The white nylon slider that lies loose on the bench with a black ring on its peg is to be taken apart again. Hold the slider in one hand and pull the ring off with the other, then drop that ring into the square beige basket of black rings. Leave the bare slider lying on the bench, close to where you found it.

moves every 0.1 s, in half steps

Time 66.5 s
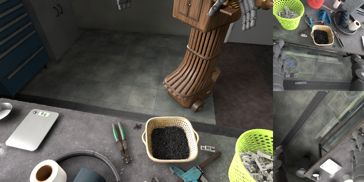C546 R477567469500600500552500415126t500425645i523574647m500574647r477574647e524539535 L586568409467569435406474520126t500576645i523426647m500426647r477426647e680565425

hold
R500504500e500506500 L500504500e500506500
R500518500e500520500 L500518500e500520500
R500536500e503528503 L500536500e494544494
R500548500e507526504 L500546500e486564489
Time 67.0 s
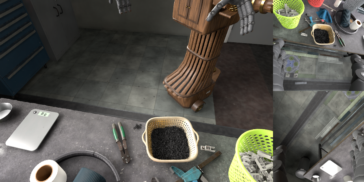C546 R477573469500600500552500415126t500425645i523574647m500574647r477574647e525542535 L586574410467569435406474520126t500576645i523426647m500426647r477426647e679570424

R501548501e506530503 L501548499e484566488
R501542501e503538500 L503546500e493552496
R501534501e494556497 L504536501e516520512
R501518501e491546494 L501518501e520496517
Re496518499 Le509494508
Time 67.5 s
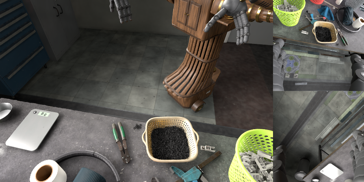C546 R477582469500600500552500415126t500425645i523574647m500574647r477574647e524554535 L586583409467569435406474520126t500576645i523426647m500426647r477426647e680580425

hold
hold
L500500500
hold
Li500498499r500498499
Li500490495r500490495
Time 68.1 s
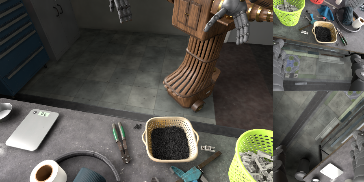C546 R477582469500600500552500415126t500425645i523574647m500574647r477574647e524553535 L586583410467569435406474520126t500576645i523426646m500426647r477426646e680580425

Li500486493r500486493
Li500480489r500480489
Li500485491r500485491
Li500487491r500487491
Li500491492r500491492
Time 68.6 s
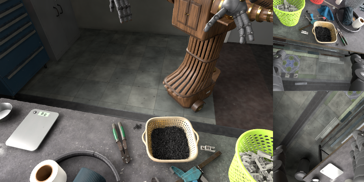C546 R477582469500600500552500415126t500425645i523574647m500574647r477574647e524553535 L586583409467569435406474520126t500576645i523404635m500426647r477404635e680580425

hold
Rt500501500i500499500m500499500r500499500 Lt500499500m500501500
R500502500499506499500t500509500i500491500m500491500r500491500 L496504493507498501500t500491500m500509500
R496506499496516496500t500512500i500488500m500488500r500488500 L487514482519496507500t500488500m500512500
R494510497494528492500t500511500i500489500m500489500r500489500 L478520471528492511500t500489500m500511500e494502497
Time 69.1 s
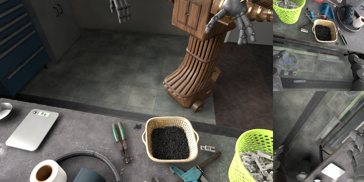C546 R477583469501600498547498412116t500432646i523566647m500566647r477566647e524553535 L585584408466572439406471517117t500569646i523398629m500434647r477398629e678581424

R491514494494536489500t500508499i500490499m500490499r500490499 L472526462534490514500t500491499m500511499e507476507
R490516496494542486500t500507499i500489499m500489499r500489499 L471530458538488515500t500492500m500511500e503480506
R489516497491548483500t500506500i500489500m500489500r500489500 L467534454544486518500t500493500m500511500e497486500
R489520492491552480500t500507500i500488500m500488500r500488500e476522507 L462538447550482523500t500494500m500512500e493490499
R489520492494554480500t500507500i500487500m500487500r500487500e473536505 L459542441553480526500t500493499m500512496e491490497
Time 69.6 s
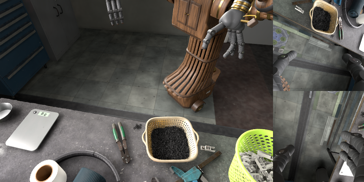C546 R475588467513598488505488401090t500442645i523549647m500549647r477549647e518560536 L576594396459585467412454489089t500557646i523398629m500450647r477398629e679576425

R489522492495556479500t500508500i500488500m500488500r500488500e475536506 L459546438553478529500t500493500m500512492e487496493
R487520493495556476500t500509500i500488500m500488500r500488500e476534507 L461546437553474532500t500492500m500513485
R487520493497556475500t500510499i500488500m500488500r500488500e478530509 L461544437550472534500t500491499m500511488
R487520490498556476500t500510500i500489500m500489500r500489500e479532507 L461544440546472536500t500491496m500510492
R486520489498556476500t500511500i500495500m500495500r500495500 L464546443545470537500t500490492m500510497
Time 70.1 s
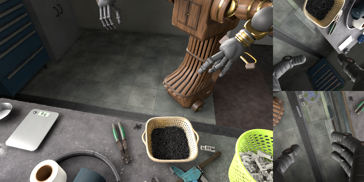C546 R471594464525594475451490413060t500454645i523532647m500532647r477532647e511569538 L564607379437578496437446444059t500546644i523398629m500470632r477398629e675575423

R484520490498554473500t500510500i500496500m500496500r500496500 L465548444543468539500t500491489m500510499
R486520492500554472500t500512500 L467548448540466542500t500488487m500513500
R486518492500554472500t500508500i500499500m500499500r500499500 L471546452539464540500t500489490m500511500e498564490
R486518489502552472500t500509498i500495499m500495499r500495499 L475544454537464539500t500491494m500505500e496546496
R487518490502550472500t500504500i500499500m500499500r500499500 L479542455535462539500t500493498m500504499e497536497
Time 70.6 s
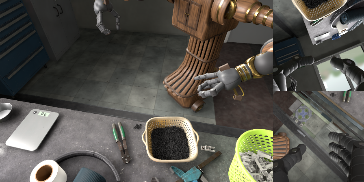C546 R467599461532586460414508450043t500467645i523528647m500528647r477528647e506580540 L556620365413550497480460411027t500530629i523398629m500485631r477398629e673589420

R486516492501548473500t500507498i500497499m500497499r500497499 L485538463532464536500t500495500e497526500
R487516493501540476500t500515497i500494499m500494499r500494499 L492534470526470528500t500490501m500502500e501514501
R489512495501534479500t500501500i500502500m500502500r500502500 L494528477523472525500t500497500m500503499e503518503
R490512493502536477500i500503501m500503501r500503501 L497528477525468526500t500497500m500501500
R487514490501544473500t500494502 L500532475530462529500t500495500
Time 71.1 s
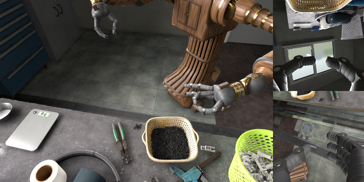C546 R464603459533579449406531486034t500474644i523526646m500526646r477526646e504589542 L553629356406526478519485403017t500522629i523398629m500488630r477398629e674597421

R484518490502550469500 L500534475533456532500
R483520492502550466500 L502534474536454532500t500494500
R484516493501546470500 L504534479534456528500t500498499m500502499
R489512495501536476500 L507528484529462522500t500492495i500501502m500512493r500501502
R493508493501528479500 L507522487524468518500t500498499i500500501m500499500r500500501
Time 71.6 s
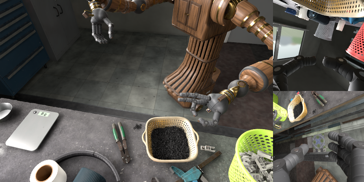C546 R460608456529571436421556526039t500471645i523527647m500527647r477527647e503601543 L554638348416514447555524420008t500516628i523397629m500491629r477397629e674617425

R491510494500526480500 L510522487526466517500t500497499i500501501m500502499r500501501
R490510496500528480500 L511526486534460519500t500500502i500501500m500493504r500501500
R490510496501526482500 L512530484540454519500i500500499r500500499
R493508496501522484500 L515532484543452516500i500499499r500499499
R496504496500516489500 L517532486543452513500
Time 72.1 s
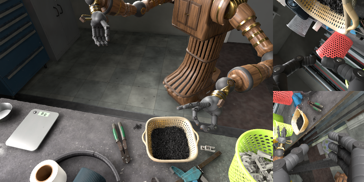C546 R457610454525567430441568543039t500471645i523527647m500527647r477527647e503607544 L558646344439523424572556460009t500514629i523398629m500488631r477398629e669633429

L518532487544452512500
L518530487545452511500
L521530487548452508500
L520530488548454505500
L520528491548456505500
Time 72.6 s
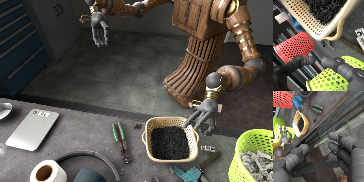C546 R457610454524566429444569545039t500471645i523527647m500527647r477527647e503608544 L564656340472555421570567522009t500514629i523398629m500487631r477398629e650645430

L518526493551456505500
L518522493552458503500
L518520493551460502500
L520518494550464503500
L517516497547466503500
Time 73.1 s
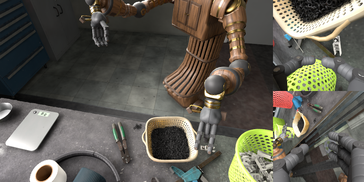C546 R457610454524566429444569545039t500471645i523527647m500527647r477527647e503608544 L569663339495587451549545575009t500514629i523398629m500487631r477398629e629641425

L514512497541472504500
L511510500534476505500
L513508498528480505500
L510508498523484505500
L507508501520486505500
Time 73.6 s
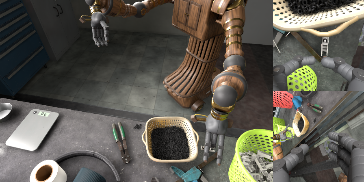C546 R457610454524566429444569545039t500471645i523527647m500527647r477527647e503608544 L572666339498598479530521593009t500514629i523398629m500487631r477398629e617630421

L506506503516490504500
L504502501507494501500
hold
L500498500
hold
hold
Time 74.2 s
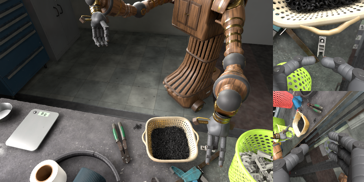C546 R457610454525566429444569545039t500471645i523527647m500527647r477527647e503608544 L573668339497599487523513597009t500514629i523398629m500487631r477398629e615627420

L493510502
L489524503
L487534504
L489536503500502500500
L490536502
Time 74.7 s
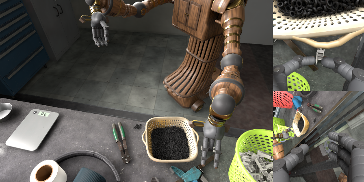C546 R457610454525566429444569545039t500471645i523527647m500527647r477527647e503608544 L570675340497599487523513596009t500514629i523398629m500487631r477398629e613629421

L493534502
L496530501
L499524501
L500518500
L500514500
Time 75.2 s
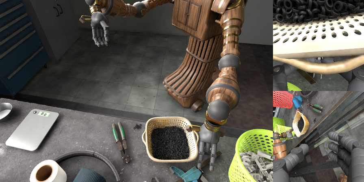C546 R457610454524566429444569545039t500471645i523527647m500527647r477527647e503608544 L569683340497599488524513596009t500514629i523398629m500487631r477398629e612631422

hold
hold
hold
Lt500495501m500505500
hold
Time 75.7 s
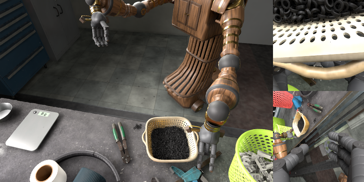C546 R457610454525566429444569545039t500471645i523527647m500527647r477527647e503608544 L569683340497599487524513596005t500512629i523398629m500489631r477398629e612631423

Lm500505500
Lt500500499m500502499
R500500500 Lt500498497i500503502m500506496r500503502
Li500504504r500504504
L501502501i500504504m500505497r500504504
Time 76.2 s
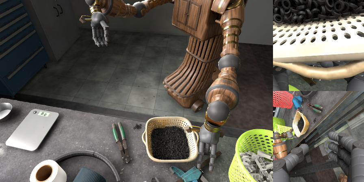C546 R457611454525566429444569545039t500471645i523527647m500527647r477527647e503608545 L569683340497599487524513596004t500512629i523400631m500490630r477400631e612631422

Li500505504m500506497r500505504
L501500501t500497498i500506505r500506505
L500496500t500496498i500506504m500507497r500506504
L500492500i500507505m500508496r500507505
L500484500t500495497i500506504m500509495
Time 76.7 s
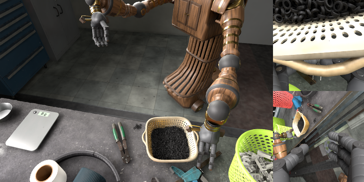C546 R457611454525566429444569545039t500471645i523527647m500527647r477527647e503608545 L569682340497599487524513596003t500512629i523408637m500490630r477409638e612631422

L500480500t500494497i500507504m500510495r500507504
L500478500i500507504r500506504
L501484501t500493496i500507504r500506503
L500492500i500507504r500505503
hold
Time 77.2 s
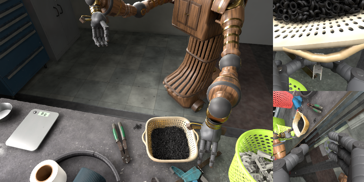C546 R457610454524566429444569545039t500471645i523527647m500527647r477527647e503608545 L569678340497599487524513596003t500512629i523418643m500490631r477417643e613630422

L500498500i500504502r500504502
hold
L503490500
L504472501i500502501r500502500
L501454504494500503500
L496442513486498506500
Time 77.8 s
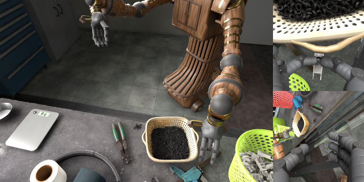C546 R457611454525566429444569545039t500471645i523527647m500527647r477527647e503608545 L569673340496599486523515596003t500512629i523421645m500490631r477422645e615630422

L486438529480496512500
L471442542478494520500
L458446549479492524500
L442446560486490529500
L428446572494490533500
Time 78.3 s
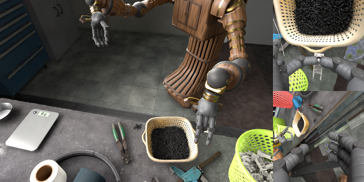C546 R457610454525566429444569545039t500471645i523527647m500527647r477527647e503608545 L559657352480592467512536592003t500512629i523422645m500490631r477422644e628639424

L421450576501492534500
L418454576509494531500
L417458578516496527500
L415460576520496525500
L414462575524496524500
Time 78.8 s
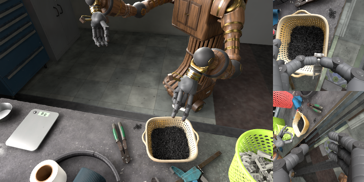C546 R457611454525566429444569545039t500471645i523527647m500527647r477527647e503608544 L536644373457586472496529596003t500512629i523422645m500490631r477422644e619644428

L412464577529496522500
L411466578533496518500
L411468575536498515500
L411470575537496513500
L411470575537496511500
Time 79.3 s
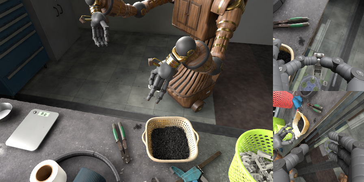C546 R457611454524566429444569545039t500471645i523527647m500527647r477527647e503608545 L510635395443582497489496599003t500512629i523422645m500490631r477422644e597642435

L411470575538496506500
L409470577538494504500
L409470577538492501500
L409472577538490498500
L411472578538488495500
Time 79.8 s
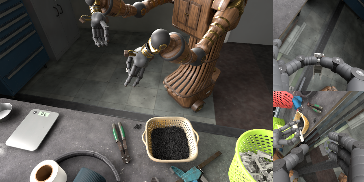C546 R457611454524566429444569545039t500471645i523527647m500527647r477527647e503608545 L485627417441577523483460590003t500512629i523422645m500490631r477422644e575632445

L411470578538488492500
L415470574537488491500
L422472569532486490500
L435474559528484491500
L444476549524486490500
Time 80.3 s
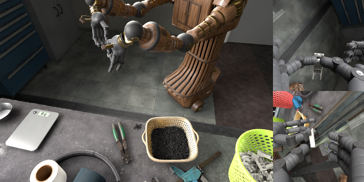C546 R457611454524566429444569545039t500471645i523527647m500527647r477527647e503608545 L462619437444572541468435569003t500512629i523422645m500490631r477422644e560616454

L460480539520488491500
L474480527515490495500
L486488514508492500500
hold
L500500500500500500500
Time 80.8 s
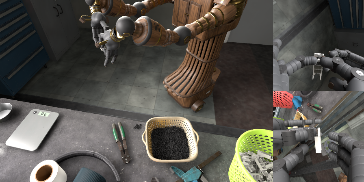C546 R457611454525566429444569545039t500471645i523527647m500527647r477527647e503608545 L455616444443569545460429558003t500512629i523422645m500490631r477422644e556610457

hold
hold
R504504496t500503500i500497500m500497500r500497500
R507510487t500505500i500495500m500495500r500495500
R508514483t500505500i500495500m500495500r500495500
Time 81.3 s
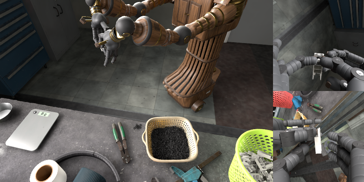C546 R457612453525566429444569545035t500473645i523525647m500525647r477525647e504608544 L455616443444569545460429558003t500512629i523422645m500490631r477422644e556609457

R508516483t500505500i500495500m500495500r500495500
R508514486t500505500i500495500m500495500r500495500
R507510490t500505500i500495500m500495500r500495500
R503506494t500505500i500495500m500495500r500495500
Rt500505500i500495500m500495500r500495500
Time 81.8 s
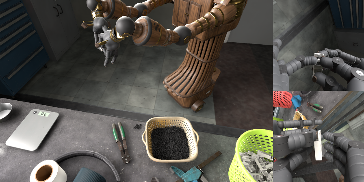C546 R459615449525566429444569545021t500480645i523518647m500518647r477518647e505609542 L455616443444569545460429558003t500512629i523422645m500490631r477422644e556609457

Rt500505500i500495500m500495500r500495500
R501498501t500505500i500495500m500495500r500495500
Rt500505500i500495500m500495500r500495500
Rt500505500i500495500m500495500r500495500
Rt500501500i500499500m500499500r500499500
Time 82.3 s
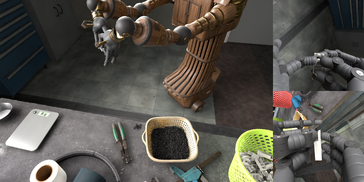C546 R459615449524566429444569545010t500484645i523513647m500512647r477512647e505609542 L455616443444569545460429558003t500512629i523422645m500490631r477422644e556609457

Rt500513494i500493497m500493497r500494497
Rt500524487i500487494m500487494r500487494
Rt500532480i500482491m500482491r500483491
Rt500530482m500483492r500483492
Rt500530482m500482492
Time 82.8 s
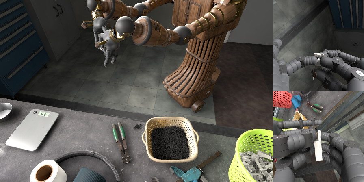C546 R459615449524566429444569545007t500487644i523511646m500511646r477511646e505609542 L455616443444569545460429558003t500512629i523422645m500491631r477422644e556609457

Rr500483492
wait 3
L499502501t500488492i500498499m500516490r500498499
Lt500483486i500497498m500524481r500497499
Lt500481485i500499499m500527479r500499500
Lt500480484i500501500m500528478r500501501
hold
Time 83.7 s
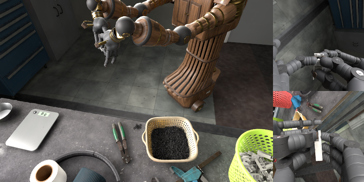C546 R459615449524566429444569545007t500487644i523512647m500511647r477511646e505609542 L455616444444569545460429558003t500511629i523420644m500490631r477420644e556609457

L501500501503496497500r500502501
L501498501507492496500i500501501
L501498501508488494500
L500498500510486493500
L503498500511486491500
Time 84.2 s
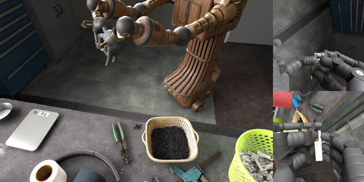C546 R459615449525566429444569545007t500487644i523512647m500511647r477511646e505609542 L455616444443569545452428550003t500511629i523422645m500490631r477422645e556610457

L503496500513486490500
L503496500513484490500
L504494499513484490500
L504494499511486491500
L504494499510488493500
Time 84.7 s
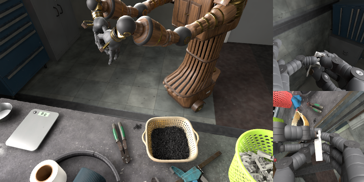C546 R459615449525566429443569545007t500487644i523512646m500511647r477511646e505609542 L456615443443569544439428534003t500511630i523422645m500490631r477422645e557610457

hold
L501498499501498499500
hold
hold
Rt500529483i500482491m500482491 L503496500
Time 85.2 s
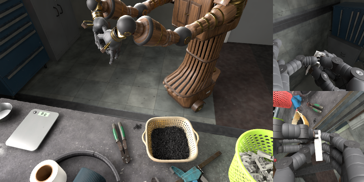C546 R459615449525566429444569545007t500487644i523512646m500511647r477511646e505609542 L456615443443569544437429530003t500511630i523422645m500490631r477422645e557610457

L504496499
L504496499
L504494499
L504492496
L504492496
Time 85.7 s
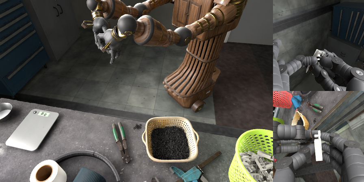C546 R459615449525566429444569545007t500487644i523511646m500511646r477511646e505609542 L457614442443569544437429530003t500511630i523422645m500490631r477422645e557610456

L507490496
L510488493
L517486486499500501500
L528488477496500504500
L539494463485500510500
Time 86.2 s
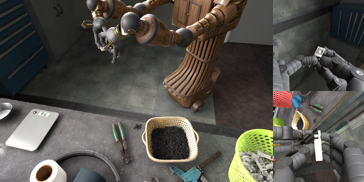C546 R459615449525566429444569545007t500487644i523511646m500511646r477511646e505609542 L461611439442569543438428531003t500511630i523422645m500490631r477422645e559611454

L549498450471502513500
L561508437459502511500
L569516428451500508500
L575526419446500507500
L579532412443500504500
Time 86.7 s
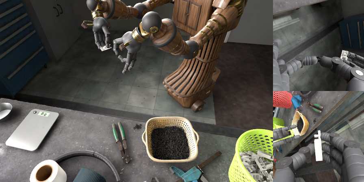C546 R459615449525566429444569545007t500487644i523511646m500511646r477511646e505609542 L478614420435575514445441559003t500511630i523422645m500490631r477422645e569627448

L579536409445498500500
L578538411448496497500
L575542411449498495500
L573548412450498494500
L573550412455498492500
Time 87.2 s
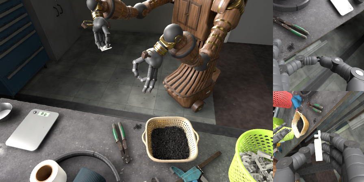C546 R459615449525566429444569545007t500487644i523511646m500511646r477511646e505609542 L500626394437573474443479579003t500511630i523422645m500490631r477422645e588643442

L572552411460498492500
L569554411463498492500
L568558413467500491500
L566562414476500491500
L562566415484500490500
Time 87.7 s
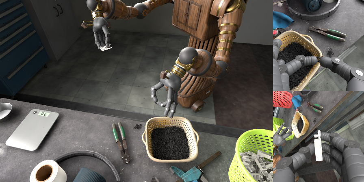C546 R459615449525566429444569545007t500487644i523511646m500511646r477511646e505609542 L519642368443566451442510581003t500511630i523422645m500490631r477422645e612650436

L555566423494500492500
L545564433503500494500
L532558447507500496500
L521554461506500497500
L509544476503498497500
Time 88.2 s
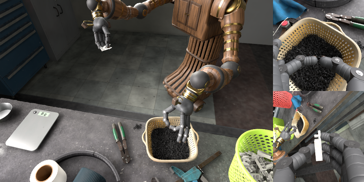C546 R459615449524566429444569545007t500487644i523511646m500511646r477511646e505609542 L530659351447570452443512581003t500511630i523422645m500490631r477422645e622648432

L504532487t500480482m500528479r500501500
L499514496500500500500
L500504500
hold
Lt500484486m500531473
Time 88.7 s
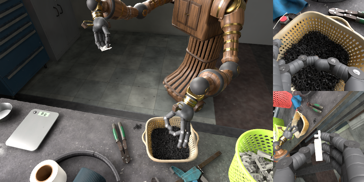C546 R459615449525566429444569545007t500487644i523511646m500511646r477511646e505609542 L531664349448570452443512581000t500499617i523422645m500499630r477423645e622649432

Rt500528484m500481491 Lt500493503m500524477
Lt500497508m500521479
Lt500496508i500498499m500522479r500498499
Lt500512514m500495501r500497499
Lt500497506i500494497m500524476r500494497
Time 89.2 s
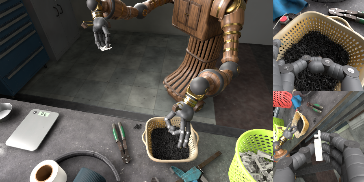C546 R459615449525566429444569545007t500487644i523511646m500511646r477511646e505609542 L531663349448571452443512581000t500493616i523421645m500500631r477421644e622649432

Lt500512513i500490494m500496499r500489495
Lt500512513i500485491r500485492
Li500485490r500485491
Li500488491r500489492
Lt500508510i500493494m500505495r500493494
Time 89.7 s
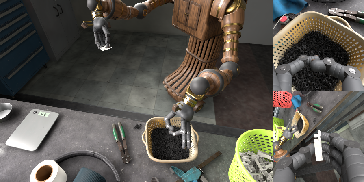C546 R459615449525566429444569545007t500487644i523511646m500511646r477511646e505609542 L531663350448571452443512581000t500496619i523404634m500494634r477403634e622649432

Lt500506509i500498499m500509492r500497497
Li500505504m500508493r500504503
Lt500509510m500503496
Li500504503m500502496r500499499
Li500498499m500501496r500494495
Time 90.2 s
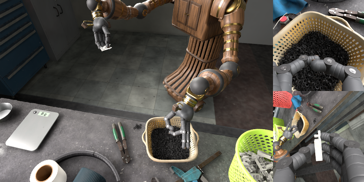C546 R459615449525566429444569545007t500487644i523511646m500511646r477511646e505609542 L531663350448571452443512581000t500497619i523406636m500495634r477407637e622649432

Lt500509510i500495496m500502496r500492494
Li500495496r500492494
Li500496497r500494495
Lr500497497
hold
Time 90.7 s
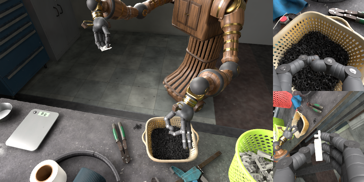C546 R459615449525566429444569545007t500487644i523511646m500511646r477511646e505609542 L531663350448571452443512581000t500497619i523400632m500494634r477400631e622649432

Li500498498
hold
hold
hold
hold
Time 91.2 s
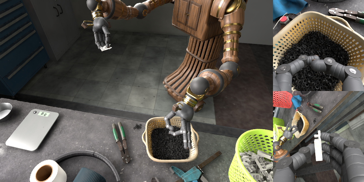C546 R459615449525566429444569545007t500487644i523511646m500511646r477511646e505609542 L531663350448571452443512581000t500497619i523398630m500494634r477402633e622649432

hold
hold
hold
hold
hold
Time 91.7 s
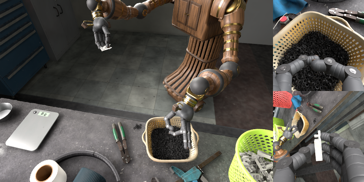C546 R459615449525566429444569545007t500487644i523511646m500511646r477511646e505609542 L531663350448571452443512581000t500497619i523398630m500494634r477402633e622649432

hold
hold
hold
hold
hold
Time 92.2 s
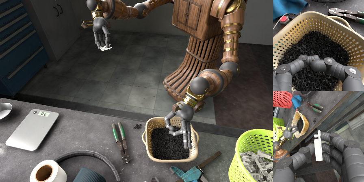C546 R459615449525566429444569545007t500487644i523511646m500511646r477511646e505609542 L531663350448571452443512581000t500497619i523398630m500494634r477402633e622649432

hold
hold
hold
hold
hold
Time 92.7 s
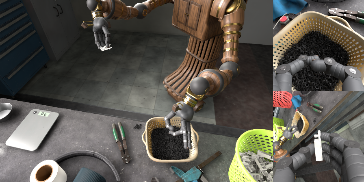C546 R459615449525566429444569545007t500487644i523511646m500511646r477511646e505609542 L531663350448571452443512581000t500497619i523398630m500494634r477402633e622649432

hold
hold
hold
hold
hold
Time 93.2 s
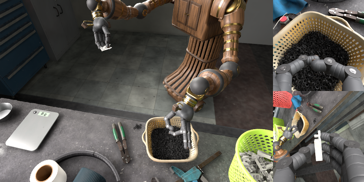C546 R459615449525566429444569545007t500487644i523511646m500511646r477511646e505609542 L531663350448571452443512581000t500497619i523398630m500494634r477402633e622649432

hold
hold
hold
hold
hold
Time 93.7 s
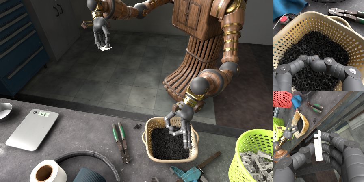C546 R459615449525566429444569545007t500487644i523511646m500511646r477511646e505609542 L531663350448571452443512581000t500497619i523398630m500494634r477402633e622649432

hold
hold
hold
hold
hold
hold
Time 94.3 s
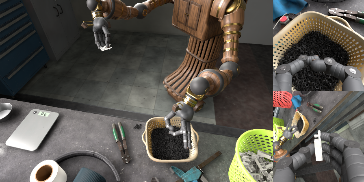C546 R459615449525566429444569545007t500487644i523511646m500511646r477511646e505609542 L531663350448571452443512581000t500497619i523398630m500494634r477402633e622649432

hold
hold
Rt500527485m500480490r500482492
hold
hold
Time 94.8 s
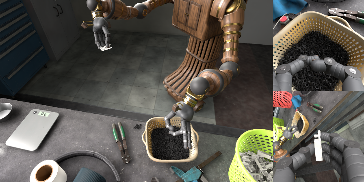C546 R459615449525566429444569545007t500487644i523511646m500511646r477511646e505609542 L531663350448571452443512581000t500497619i523398630m500494634r477402633e622649432

hold
hold
hold
hold
hold
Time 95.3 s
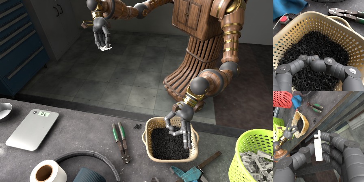C546 R459615449525566429444569545007t500487644i523511646m500511646r477511646e505609542 L531663350448571452443512581000t500497619i523398630m500494634r477402633e622649432

hold
hold
hold
hold
hold
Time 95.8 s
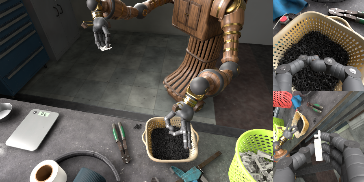C546 R459615449525566429444569545007t500487644i523511646m500511646r477511646e505609542 L531663350448571452443512581000t500497619i523398630m500494634r477402633e622649432

hold
hold
hold
hold
hold
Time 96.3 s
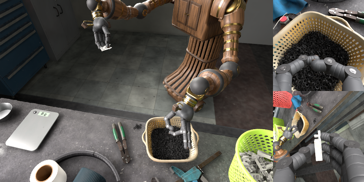C546 R459615449525566429444569545007t500487644i523511646m500511646r477511646e505609542 L531663350448571452443512581000t500497619i523398630m500494634r477402633e622649432

hold
hold
hold
hold
hold
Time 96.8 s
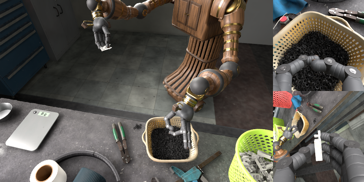C546 R459615449525566429444569545007t500487644i523511646m500511646r477511646e505609542 L531663350448571452443512581000t500497619i523398630m500494634r477402633e622649432

hold
hold
hold
hold
hold
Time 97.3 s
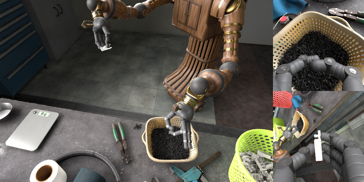C546 R459615449525566429444569545007t500487644i523511646m500511646r477511646e505609542 L531663350448571452443512581000t500497619i523398630m500494634r477402633e622649432

hold
hold
hold
hold
hold
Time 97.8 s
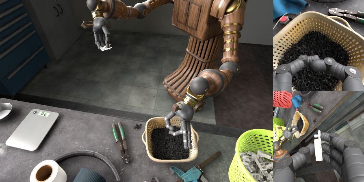C546 R459615449525566429444569545007t500487644i523511646m500511646r477511646e505609542 L531663350448571452443512581000t500497619i523398630m500494634r477402633e622649432

hold
hold
hold
hold
hold
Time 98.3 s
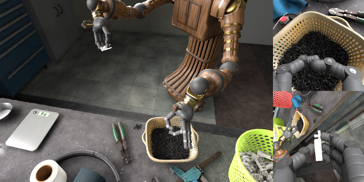C546 R459615449525566429444569545007t500487644i523511646m500511646r477511646e505609542 L531663350448571452443512581000t500497619i523398630m500494634r477402633e622649432

hold
hold
hold
hold
hold
hold
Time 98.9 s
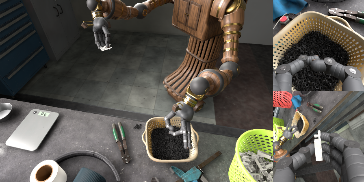C546 R459615449525566429444569545007t500487644i523511646m500511646r477511646e505609542 L531663350448571452443512581000t500497619i523398630m500494634r477402633e622649432

hold
hold
hold
hold
hold
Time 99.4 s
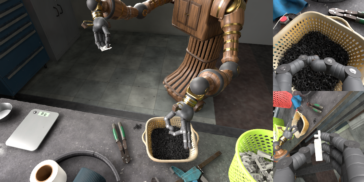C546 R459615449525566429444569545007t500487644i523511646m500511646r477511646e505609542 L531663350448571452443512581000t500497619i523398630m500494634r477402633e622649432

hold
hold
hold
hold
hold
hold
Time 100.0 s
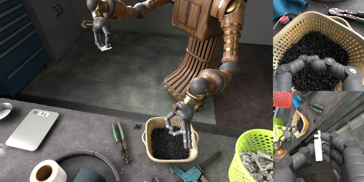C546 R459615449525566429444569545007t500487644i523511646m500511646r477511646e505609542 L531663350448571452443512581000t500497619i523398630m500494634r477402633e622649432

hold
hold
hold
hold
hold
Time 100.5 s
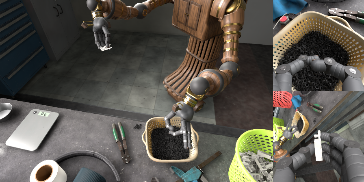C546 R459615449525566429444569545007t500487644i523511646m500511646r477511646e505609542 L531663350448571452443512581000t500497619i523398630m500494634r477401633e622649432

hold
hold
hold
hold
Rt500527486m500480489r500482491
hold
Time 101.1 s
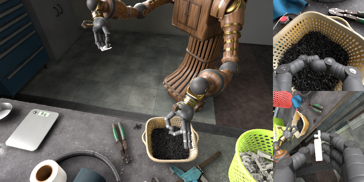C546 R459615449525566429444569545007t500487644i523511646m500511646r477511646e505609542 L531663350448571452443512581000t500497619i523398630m500494634r477401633e622649432

hold
hold
hold
hold
hold
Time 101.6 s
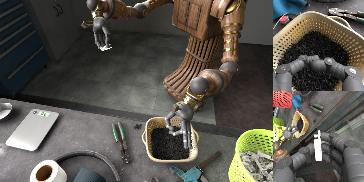C546 R459615449525566429444569545007t500486644i523511646m500511646r477511646e505609542 L531663350448571452443512581000t500497619i523398630m500494634r477401633e622649432

hold
L500484506t500509509m500501496r500496496
L499466513t500516510m500494497
L492454523t500522510i500499499m500486497r500497498
L484448534t500524508m500485496
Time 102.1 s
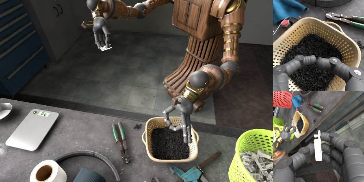C546 R459615449525566429444569545007t500486644i523511646m500511646r477511646e505609542 L530656353448570452443513581006t500510626i523398629m500486632r477400632e622648432

L471442550t500519505r500496496
L459438563
L449436573507502501500r500498498
L442436580516502501500
L436438583523504500500t500501500
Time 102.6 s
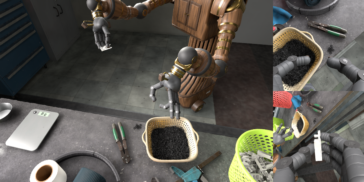C546 R459615449524566429444569545007t500486644i523511646m500511646r477511646e505609542 L516639373447574458444506582029t500524629i523397629m500478630r477397629e607648435

L431442586528506500500
L431446586531506499500
L431448586533506501500
L428452586534506502500
L428454586535508501500
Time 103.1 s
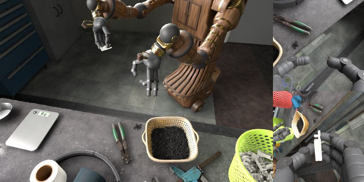C546 R459615449524566429444569545007t500486644i523511646m500511646r477511646e505609542 L496625397444582486448479583029t500524629i523397629m500477630r477397629e582637442

L427456588538508501500
L425460586538508501500
L425464586540508502500
L424466588540506502500
L424472585540506502500
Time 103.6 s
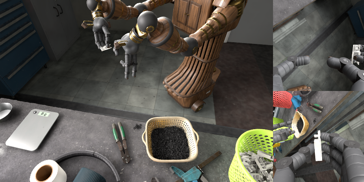C546 R459615449524566429444569545007t500486644i523511646m500511646r477511646e505609542 L475615422444580521454449573029t500524629i523397629m500477630r477397629e565621449

L426476582538508501500
L435484573534506502500
L442494563528504502500
L451506550517502503500
L461514537507500501500
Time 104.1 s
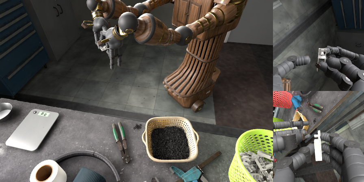C546 R459615449524566429444569545007t500486644i523511646m500511646r477511646e505609542 L458613441445572543458432560029t500524629i523397629m500477630r477397629e557608455

L472518526
L483516514501500501500
L492510506
hold
hold
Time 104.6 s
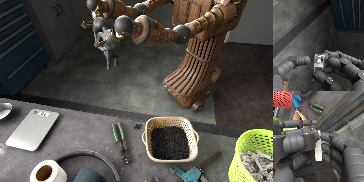C546 R459615449525566429444569545007t500486644i523511646m500511646r477511646e505609542 L455616444445571544458431559029t500524629i523397629m500477630r477397629e556608457

hold
hold
hold
hold
hold
hold
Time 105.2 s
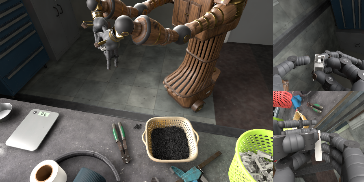C546 R459615449525566429444569545007t500486644i523511646m500511646r477511646e505609542 L455616443445571544458431559029t500524629i523397629m500477630r477397629e556608457

hold
hold
hold
hold
hold
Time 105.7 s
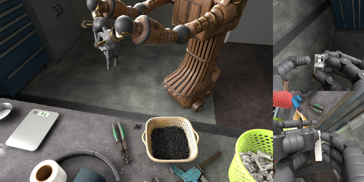C546 R459615449525566429444569545007t500486644i523511646m500511646r477511646e505609542 L455616443445571544458431559029t500524629i523397629m500477630r477397629e556608457

hold
hold
hold
hold
hold
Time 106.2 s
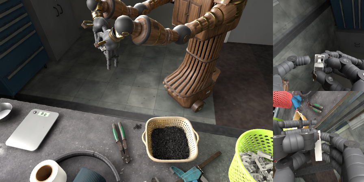C546 R459615449525566429444569545007t500486644i523511646m500511646r477511646e505609542 L455616443445571544458431559029t500524629i523397629m500477630r477397629e556608457

hold
hold
hold
hold
hold
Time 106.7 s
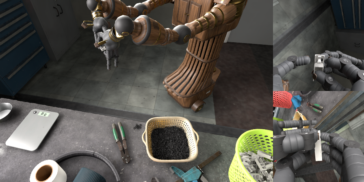C546 R459615449525566429444569545007t500486644i523511646m500511646r477511646e505609542 L455616443445571544458431559029t500524629i523397629m500477630r477397629e556608457

hold
hold
hold
hold
hold
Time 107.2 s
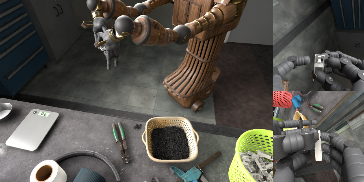C546 R459615449525566429444569545007t500486644i523511646m500511646r477511646e505609542 L455616443445571544458431559029t500524629i523397629m500477630r477397629e556608457

hold
hold
hold
hold
hold
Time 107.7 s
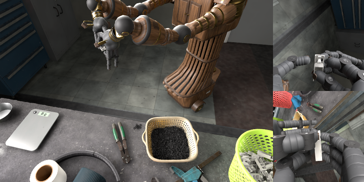C546 R459615449525566429444569545007t500486644i523511646m500511646r477511646e505609542 L455616443445571544458431559029t500524629i523397629m500477630r477397629e556608457

hold
hold
hold
hold
hold
hold
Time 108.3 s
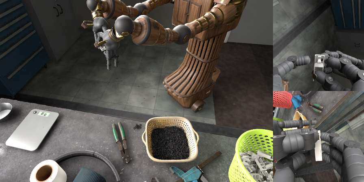C546 R459615449525566429444569545007t500486644i523511646m500511646r477511646e505609542 L455616443445571544458431559029t500524629i523397629m500477630r477397629e556608457

hold
hold
hold
hold
hold
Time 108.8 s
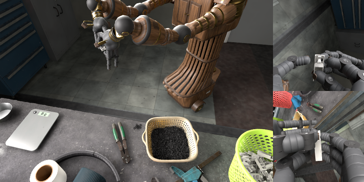C546 R459615449525566429444569545007t500486644i523511646m500511646r477511646e505609542 L455616443445571544458431559029t500524629i523397629m500477630r477397629e556608457

hold
hold
hold
L500500500t500494500m500505500
L500500500497500500500t500491500m500509500
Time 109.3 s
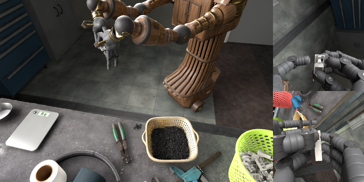C546 R459615449525566429444569545007t500486644i523511646m500511646r477511646e505609542 L455616443445571544458431559028t500524629i523397629m500478630r477397629e556608457

Lt500497499i500501501m500504499r500502502
Lt500499500i500500501m500502500r500500501
Lt500498500m500505500
Lm500504501
Lt500496500m500505500
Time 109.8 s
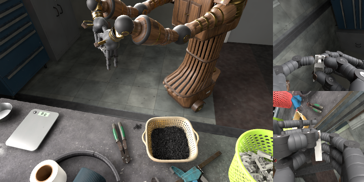C546 R459615449525566429444569545007t500486644i523511646m500511646r477511646e505609542 L455616443445572543458432560014t500518629i523398630m500486630r477398630e556608458

Lt500496500m500503500
Lt500499499m500503499
Lt500496497i500501501m500508496r500501501
Lt500493495i500505504m500513492r500505504
Lt500492495i500508506r500508506
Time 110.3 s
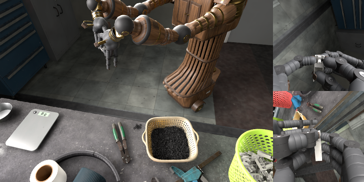C546 R459615449525566429444569545007t500486644i523511646m500511646r477511646e505609542 L455616443445572543458432560011t500517629i523402633m500488631r477402633e556608458

Lt500490495i500507506m500515492r500507506
Li500507505r500507505
Li500494495r500494495
Li500495496m500515491r500495496
Lt500490494i500494495r500494495
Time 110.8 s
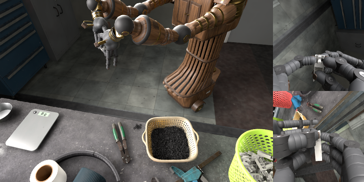C546 R459615449525566429444569545007t500486644i523511646m500511646r477511646e505609542 L455616443445572543458432560011t500517630i523403634m500488631r477403634e556608458

Li500494495r500494495
Li500494495r500494495
hold
hold
hold
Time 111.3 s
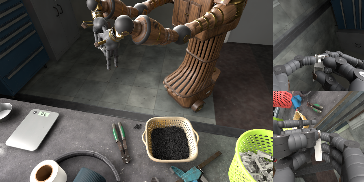C546 R459615449525566429444569545007t500486644i523511646m500511646r477511646e505609542 L455616443445572543458432560011t500517630i523396628m500488631r477396628e556608458

hold
hold
hold
Rt500523489i500485494m500484493r500486494
Rt500509497i500494498m500494498r500495498
Rt500499500i500501500m500501500r500501500
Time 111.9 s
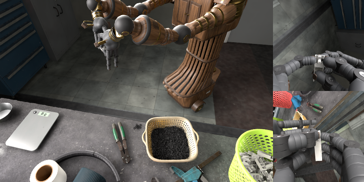C546 R459615449525566429444569545007t500486644i523511646m500511646r477511646e505609542 L455616443445572543458432560011t500517630i523396628m500488631r477396628e556608458

Rt500498500i500502500m500502500r500502500
Rt500497500i500503500m500503500r500503500
Rt500496499i500503499m500503499r500504499
Rt500489500i500510500m500510500r500510500
Rt500492500
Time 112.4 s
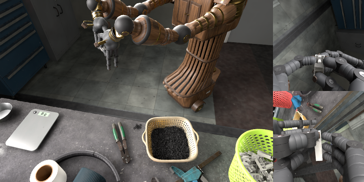C546 R459615449525566429444569545018t500481644i523517646m500516646r477517646e505609542 L455616443445572543458432560011t500517630i523396628m500488631r477396628e556608458

hold
hold
R500498503 L500500500
R499492513t500499500 L506506494
R498484526 L511514486
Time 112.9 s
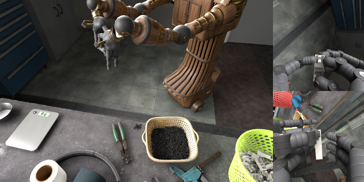C546 R459615450525566429444569545031t500475645i523524647m500523647r477523647e505609543 L455617443445572543458432560011t500517630i523396628m500488631r477396628e556609457

R495474543 L524520478494504503500
R494466552 L536520471486508506500
R493466557 L550516462480510509500
R494466555 L564514456478510509500
R497472544 L577516449473508510500
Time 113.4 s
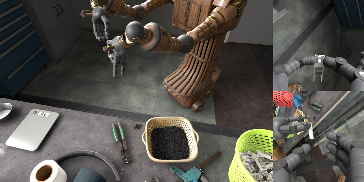C546 R457606464524566429444569545031t500475645i523524647m500524647r477523647e502614548 L466622434443574536466439572011t500517630i523396628m500488631r477396628e562621453

R496480533 L587516442470508510500
R497488517 L595516439469508509500
L598516436468508505500
L601516433466506503500
R501500501 L601516433466504501500
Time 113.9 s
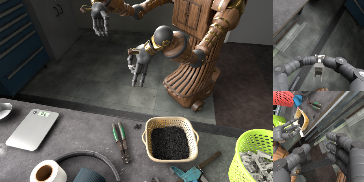C546 R456604469525566429444569545031t500475645i523524647m500524647r477523647e500614550 L493627416439578516475462589011t500517630i523396628m500488631r477396628e581638444

L599516435466502498500
L596518435466502495500
L595520433467500491500
L596520432469498486500
L595522430471498484500
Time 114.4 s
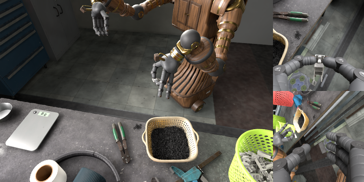C546 R456604469525566429444569545031t500475645i523524647m500524647r477523647e500614550 L520633397444582490475494597011t500517630i523396628m500488631r477396628e606644433

L592526430473500482500
L591528429476500479500
L589528428480498478500
L588532426484498473500
L584538425488500472500
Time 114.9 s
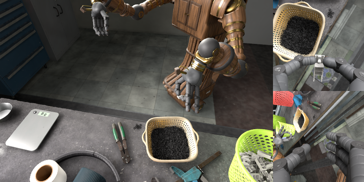C546 R456604469525566429444569545031t500475645i523524647m500524647r477523647e500614550 L546641376462588472476520595011t500517630i523396628m500488631r477396628e628641426

L579544424495500470500
L575548422502502469500
L566554420508504469500
L557560421515504470500
L537556436519502474500
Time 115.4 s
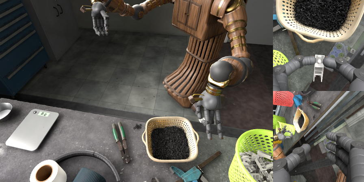C546 R456604469524566429444569545031t500475645i523524647m500524647r477523647e500614550 L566656354488597477485521597011t500517630i523396628m500488631r477396628e628636423

L519548454518502481500
L509542462518502487500
L505542463515502490500
L498550465510502493500
L491556466504500496500
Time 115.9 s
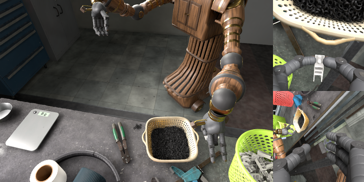C546 R456604469524566429444569545031t500475645i523524647m500524647r477523647e500614550 L570669343500600494489506599011t500517630i523396628m500488631r477396628e611626420

L488554478
L491550489
L493542496
L496532499
L499518499
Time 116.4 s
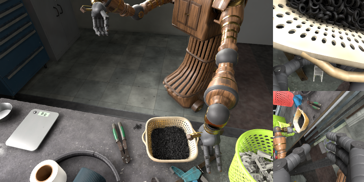C546 R456604469524566429444569545031t500475645i523524647m500524647r477523647e500614550 L569682339501600494489506599011t500517630i523396628m500488631r477396628e605621421

hold
L500498500
hold
hold
hold
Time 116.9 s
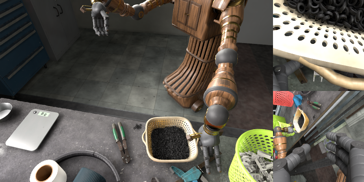C546 R456604469525566429444569545031t500475645i523524647m500524647r477523647e500614550 L569683339501600494489506599011t500517630i523396628m500488631r477396628e604621421

hold
Lt500495497i500499499m500508496r500499499
Lt500500501i500501500m500501500r500501500
Lt500502500i500501500m500499500r500501500
Lt500503500m500497500
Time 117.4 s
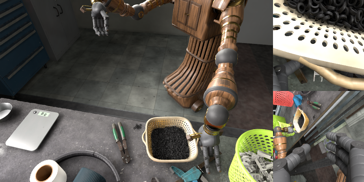C546 R456604469525566429444569545031t500475645i523524647m500524647r477523647e500614550 L569683339501600494489506599011t500518630i523399631m500488631r477399630e604621421

Lt500505500i500497498m500495500r500497498
Lt500507500i500496497m500490500r500496497
Lt500505499i500497497r500497497
hold
hold
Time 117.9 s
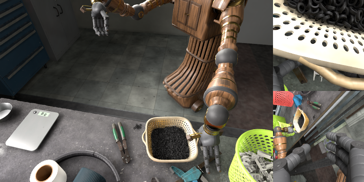C546 R456604469525566429444569545031t500475645i523524647m500524647r477523647e500614550 L569683339501600494489506599028t500524629i523399631m500478631r477399631e604621421

Li500497497r500497497
hold
hold
L500488500
L500470500
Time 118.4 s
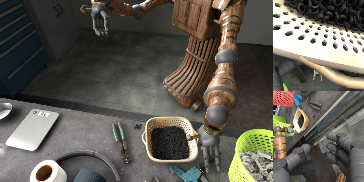C546 R456604469525566429444569545031t500475645i523524647m500524647r477523647e500614550 L569682339501600494489506599029t500525629i523399631m500478631r477399631e605621421

L501452504499500501500
L504442510494500503500r500497497
L506440514490500502500
L505438521486500503500
L506434525485500505500
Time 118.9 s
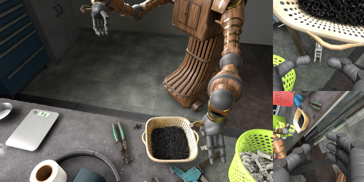C546 R456604469525566429444569545031t500475645i523524647m500524647r477523647e500614550 L570667342499599486488514598029t500525629i523399631m500478631r477399631e614630421

L506432528485500505500
L506434525483500506500
L505440524485500505500
L505452521489500503500
L503466514492500503500
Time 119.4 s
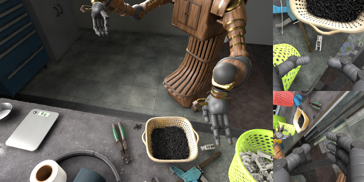C546 R456604469525566429444569545031t500475645i523524647m500524647r477523647e500614550 L571650349495596471488528595029t500525629i523399631m500478631r477399631e626634421

L503484506
hold
hold
hold
hold
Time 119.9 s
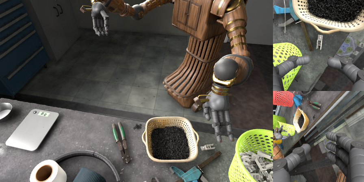C546 R456604469525566429444569545031t500475645i523524647m500524647r477523647e500614550 L571648349494595470487529595029t500525629i523399631m500478631r477399631e627633421

hold
hold
hold
hold
hold
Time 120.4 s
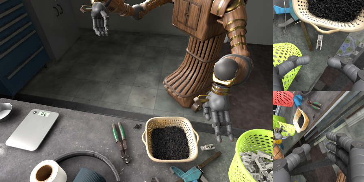C546 R456604469525566429444569545031t500475645i523524647m500524647r477523647e500614550 L571648349494595470487529595029t500525629i523399631m500478631r477399631e627633421

hold
hold
hold
hold
hold
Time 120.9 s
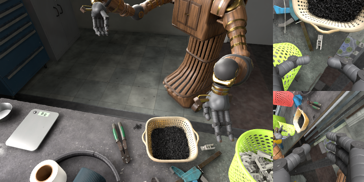C546 R456604469525566429444569545031t500475645i523524647m500524647r477523647e500614550 L571648349494595470487529595029t500525629i523399631m500478631r477399631e627633421

hold
hold
hold
hold
hold
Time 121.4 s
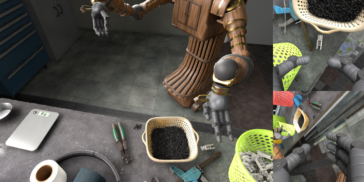C546 R456604469525566429444569545031t500475645i523524647m500524647r477523647e500614550 L571648349494595470487529595029t500525629i523399631m500478631r477399631e627633421

hold
hold
hold
hold
hold
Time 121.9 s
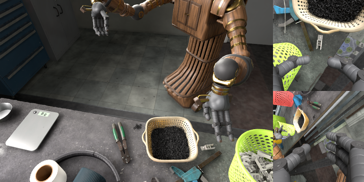C546 R456604469525566429444569545031t500475645i523524647m500524647r477523647e500614550 L571648349494595470487529595029t500525629i523399631m500478631r477399631e627633421

done
